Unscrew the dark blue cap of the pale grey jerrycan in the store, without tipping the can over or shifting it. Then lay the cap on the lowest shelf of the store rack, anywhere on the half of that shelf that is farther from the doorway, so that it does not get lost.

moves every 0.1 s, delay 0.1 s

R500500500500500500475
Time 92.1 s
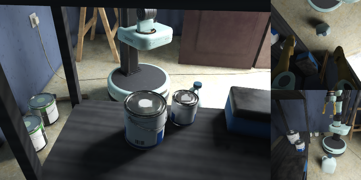C535 R548562503500600500578500562100e523528540

R503504500500503500500
R508510500500507500500
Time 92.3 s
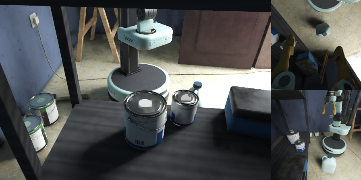C535 R549563503500600500579500561100e523528540

R514518499500512500500
R520525499500517500500
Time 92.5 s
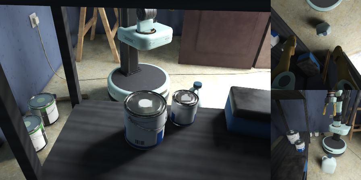C535 R552567503500600500584500554076e523528540

R525533499500522499500
R529539498500526499500
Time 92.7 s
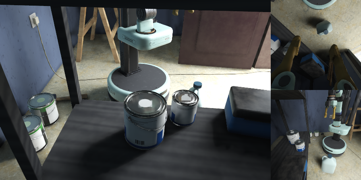C535 R557574503499600500592501540075e525528540

R530542498500528499500
R529544498500529499500
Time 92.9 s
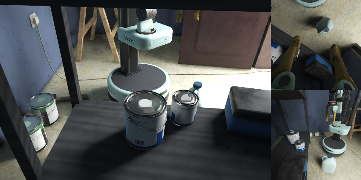C535 R562580502499600500597501526075e526529539

R527545499500529499500
R526546499500529499500
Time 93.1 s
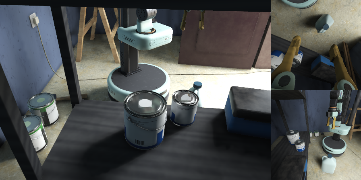C535 R569592502499600500600501499075e532531536

R525547498499529499500
R523548498499529499500
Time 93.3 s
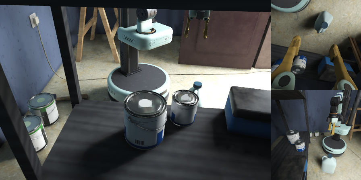C535 R574602502499600500598501478075e536534534

R521549499500529499500
R519549499500528499500
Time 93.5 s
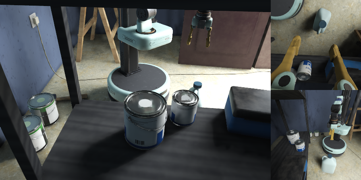C535 R579613502499600500591501458075e541537531

R517550498499528499500
R515550498499529499500
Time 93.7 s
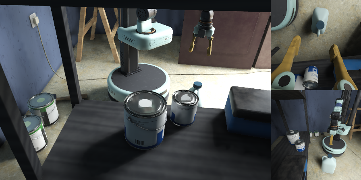C535 R581621502499600500583501445075e544540530

R512551499500529499500
R510552499500529499500
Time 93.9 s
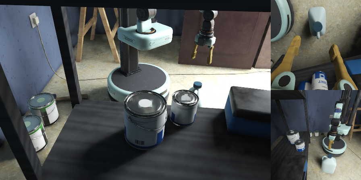C535 R585635501499600501566501425075e551548526

R508548499499527499500
R505542499499523499500
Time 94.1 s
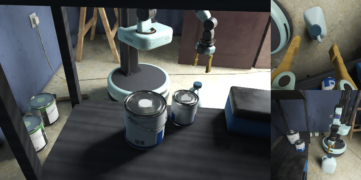C535 R586643501499600501553501415075e553552525

R502533500500518499500
R501525499500514499500
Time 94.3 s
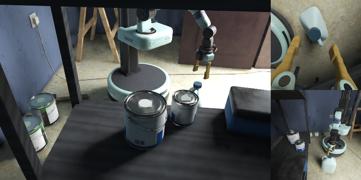C535 R587653501499600501536501407075e557560523

R501515499499508499500
R501506500499503499500
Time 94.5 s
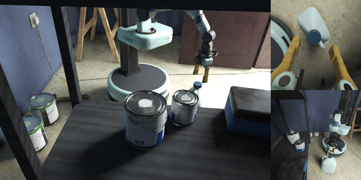C535 R587657501500600500530500405075e557562522

hold
hold
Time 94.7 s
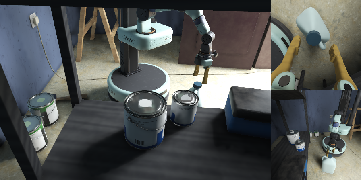C535 R587657501500600500529500404075e557563522

R499501500
R498507501
R497514503
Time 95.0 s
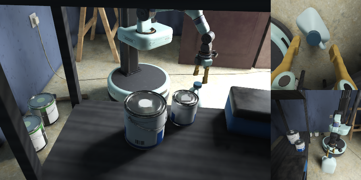C535 R587657501500600500529500404075e557562522

R498519504
R498519503
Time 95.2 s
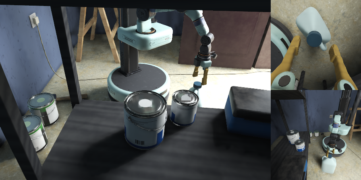C535 R587661502500600500529500404075e558565522

R499515501
R500511500
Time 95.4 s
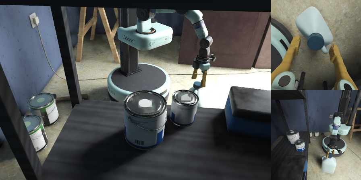C535 R586664502500600500529500404075e559567522

R500506500
hold
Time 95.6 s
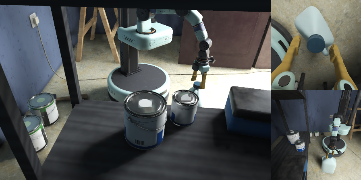C535 R586667503500600500529500404075e559569521

hold
R500499500500500500460
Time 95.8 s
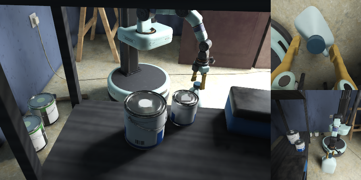C535 R586667503500600500529500404075e559569521

R500500500500500500460
R500500500500500500460
hold
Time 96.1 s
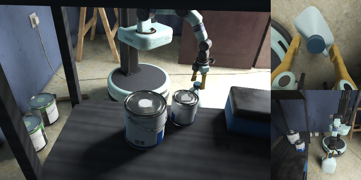C535 R586667503500600500529500404074e559569521

R500500500500500500460
R500500500500500500460
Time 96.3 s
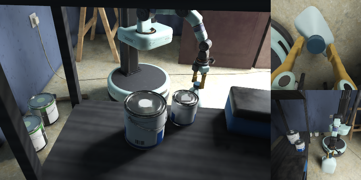C535 R586667503500600500529500404046e559569521

R500500500500499500490
R500500500500494500490
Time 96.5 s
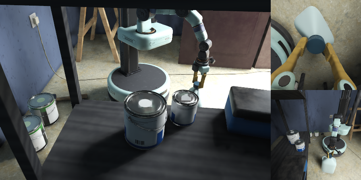C535 R586667502500600500529500404043e559569521

R500500500500488500490
R500500500500479500500
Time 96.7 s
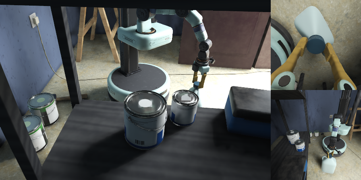C535 R586667502500600500535500406043e559569521

R500500500500470500500
R500500500500461500500
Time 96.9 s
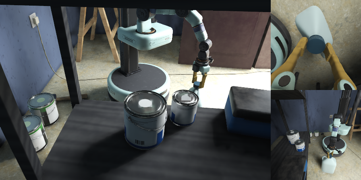C535 R586667502500600500551500414043e559569521

R500500500500455500500
R500500500500451500500
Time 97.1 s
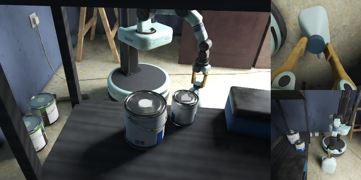C535 R586667502500600500574500433043e559569521

R500500500500448500500
R500500500500447500500
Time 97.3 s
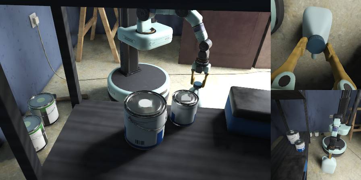C535 R586667502500600500590500455043e559569521

R499500500500447500500
R499500500500447500500
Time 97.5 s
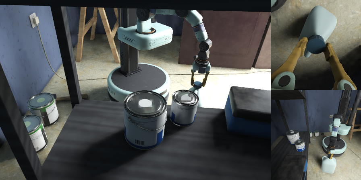C535 R586667502500600500600500503043e559569521

R499500500500447500500
R499500500500447500500
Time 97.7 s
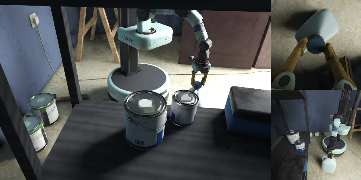C535 R587667502500600500595500532043e559569521

R499500500500447500500
R499500500500447500500
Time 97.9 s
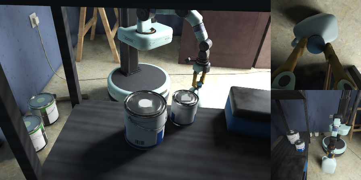C535 R587667502500600500569500573043e559569521

R499500500500447500500
R499500500500446500500
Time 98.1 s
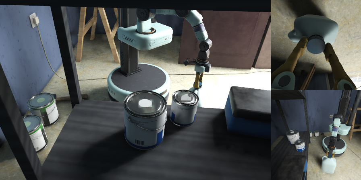C535 R587667502500600500545500589043e559569521

R499500500500446500500
R499500500500447500500
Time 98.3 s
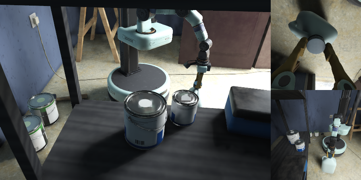C535 R587667503500600500497500600043e559569521

R499500500500447500500
R499500500500447500500
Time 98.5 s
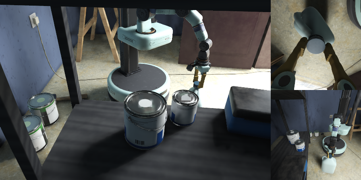C535 R587667503500600500459500591043e559569521

R499500500500447500500
R499500499500447500500
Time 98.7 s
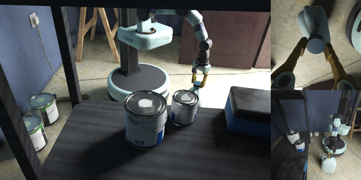C535 R587667503500600500427500569043e559569521

R499500499500447500500
R499500499500447500500
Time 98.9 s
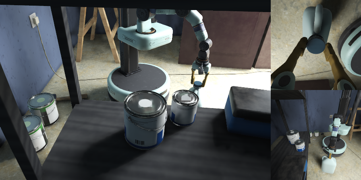C535 R587667503500600500407500536043e559569521

R499500499500448500500
R499500499500455500500
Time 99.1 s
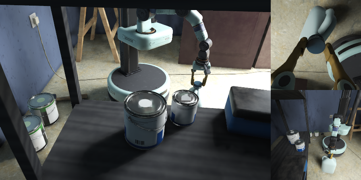C535 R586667503500600500400500498043e559569521

R499500499500464500500
R500500499500476500500
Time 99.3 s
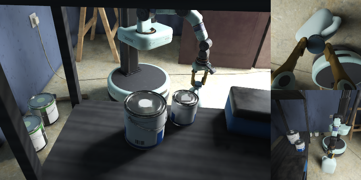C535 R586666503500600500406500467043e559569521

R500500500500486500500
R500498500500493500500
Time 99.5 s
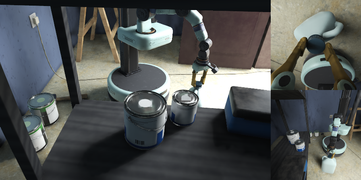C535 R586666503500600500411500455043e559569521

R500496500
hold
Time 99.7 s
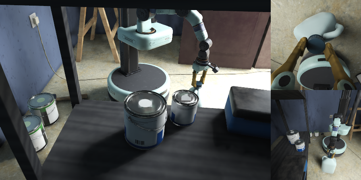C535 R586666503500600500414500450043e559568521

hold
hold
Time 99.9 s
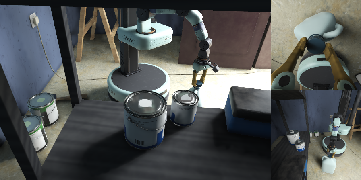C535 R586666503500600500414500450043e559568521

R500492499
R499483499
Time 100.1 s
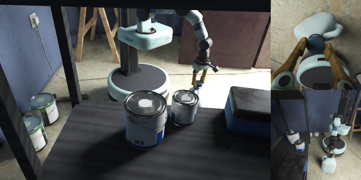C535 R586664503500600500414500450043e559567521

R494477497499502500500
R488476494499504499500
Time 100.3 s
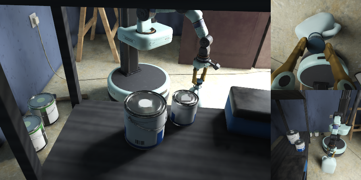C535 R585659502500600500413500451044e557563522

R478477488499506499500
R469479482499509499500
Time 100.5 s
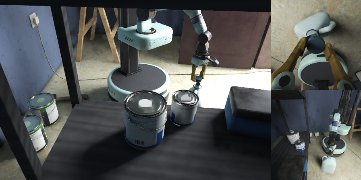C535 R583656501502600499412501453044e556560522

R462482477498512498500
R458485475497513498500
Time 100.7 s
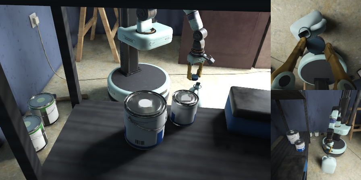C535 R576651496503600498408502460044e551554520

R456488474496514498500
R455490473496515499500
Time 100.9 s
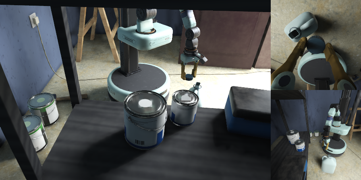C535 R564647489506600495404504472045e542548517

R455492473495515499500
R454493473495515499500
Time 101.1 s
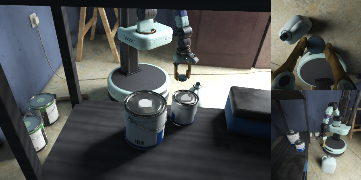C535 R557646485506599492402505480045e539547516

R453495473495515500500
R453496473495515500500
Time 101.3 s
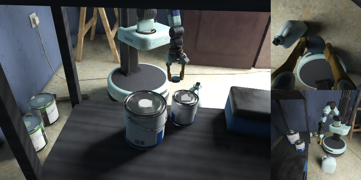C535 R547644480507599488401506490044e533545514

R453497473494515501500
R452498473494515501500
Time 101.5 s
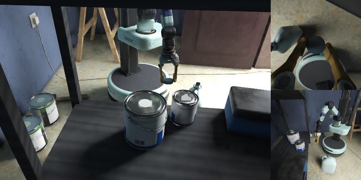C535 R535643473506598483400506504043e525544512

R452499474495514501500
R452499474495514501500
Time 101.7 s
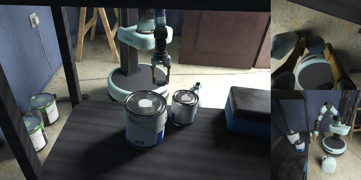C535 R527643469504598480401507511043e522544511

R452500473495513502500
R452501473495513502500
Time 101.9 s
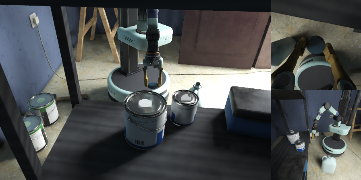C535 R518643463502597476402507521043e517546510

R452503473495512502500
R452504473495511502500
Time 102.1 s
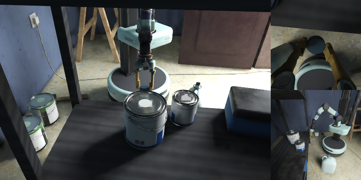C535 R508643457499596473405507529043e512548508

R453505471496510503500
R456507470497510503500
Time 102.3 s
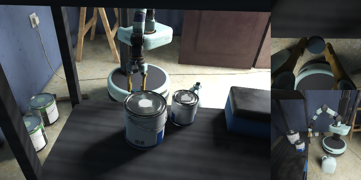C535 R498644452496596471407508536043e507551506

R463509472497508502500
R470510475497506501500
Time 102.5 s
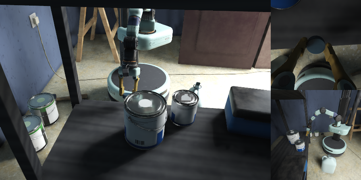C535 R487646444493595469410507543043e502560502

R478510479498504501500
R485511483498502501500
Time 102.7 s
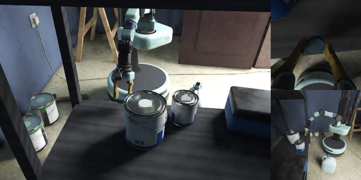C535 R482648440491594468412507546043e500567501

R492510488499501501500
R496509492
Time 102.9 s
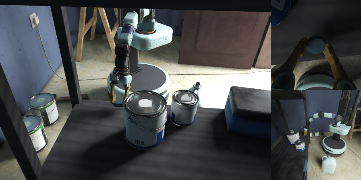C535 R480650438491594468412507547043e499570500

hold
hold
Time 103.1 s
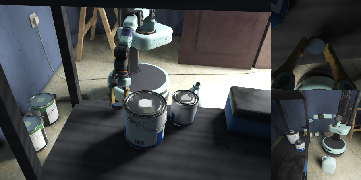C535 R480652436490594468412507547043e499574499

hold
R500501500500500500509
R499503499
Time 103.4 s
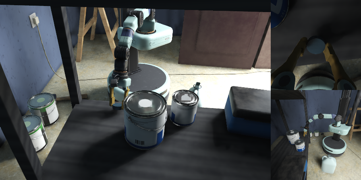C535 R480652436490594468412507547043e499575499

R499504498
R499505497
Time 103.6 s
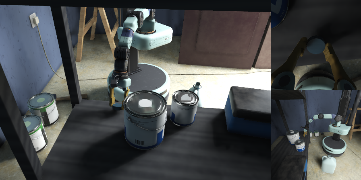C535 R479652436490594468412507547043e499576499

R500505497
R500505497
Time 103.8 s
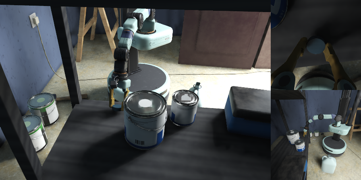C535 R479654435490594468412507547044e499578499

R499505497
R499506498
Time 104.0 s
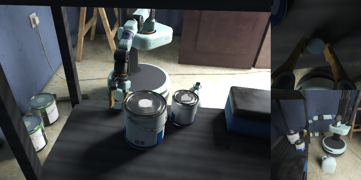C535 R479654435490594468412507547044e499579499

R499507499
R500499500
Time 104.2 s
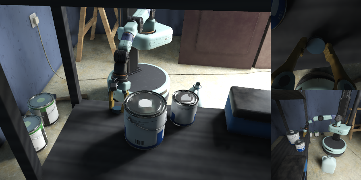C535 R479655434490594468412507547045e499582499

hold
R500498500
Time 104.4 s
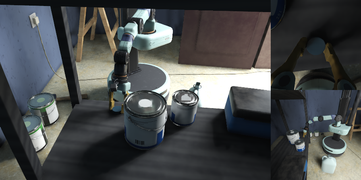C535 R479655434490594468412507547044e499581499

hold
hold
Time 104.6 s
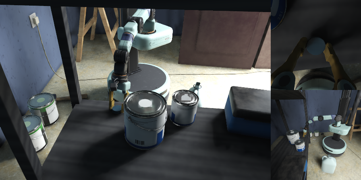C535 R479655434490594468412507547044e499581499

hold
R500500500500500500515
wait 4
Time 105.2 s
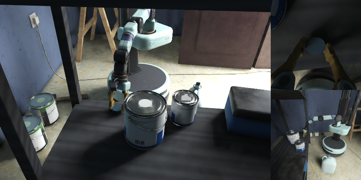C535 R479655434490594468412507547045e499581499

hold
R500498500
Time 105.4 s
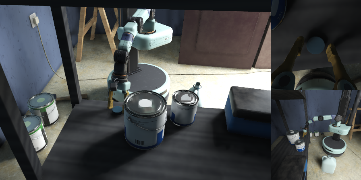C535 R479655434490594468412507547059e499581499

R501492503
R502484507
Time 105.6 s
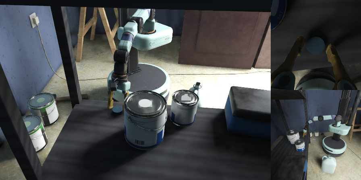C535 R479655434490594468412507547059e499581499

R504474515
R507467523
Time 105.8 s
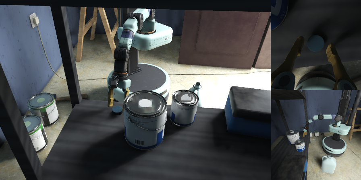C535 R480652436490594468412507547059e499575499

R509465530
R509469531
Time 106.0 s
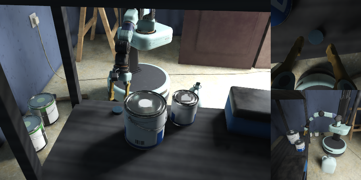C535 R481643442490594467412507547059e500558504

R508477527
R506486520
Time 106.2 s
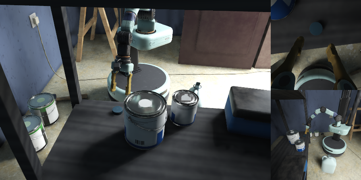C535 R483638447490594467412507547059e501553506

R503494510
R501498503
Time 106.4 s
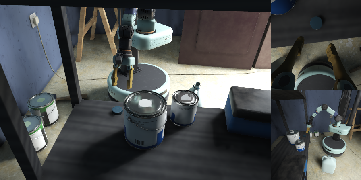C535 R484634451490594467412507547059e502548510

hold
R500500500500500500500
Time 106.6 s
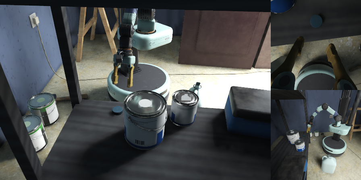C535 R484634452490594467412507547059e502547510

hold
hold
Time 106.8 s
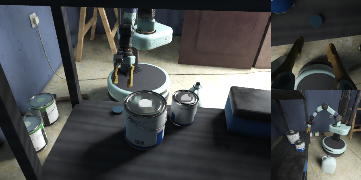C535 R484634452490594467412507547059e502547510

hold
hold
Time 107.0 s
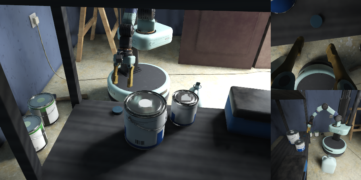C535 R484634452490594467412507547059e502547510

hold
hold
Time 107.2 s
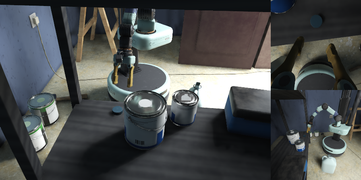C535 R484634452490594467412507547059e502547510

hold
hold
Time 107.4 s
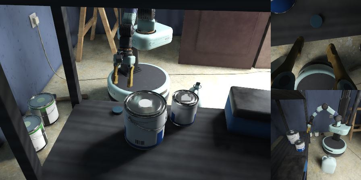C535 R484634452490594467412507547059e502547510

done
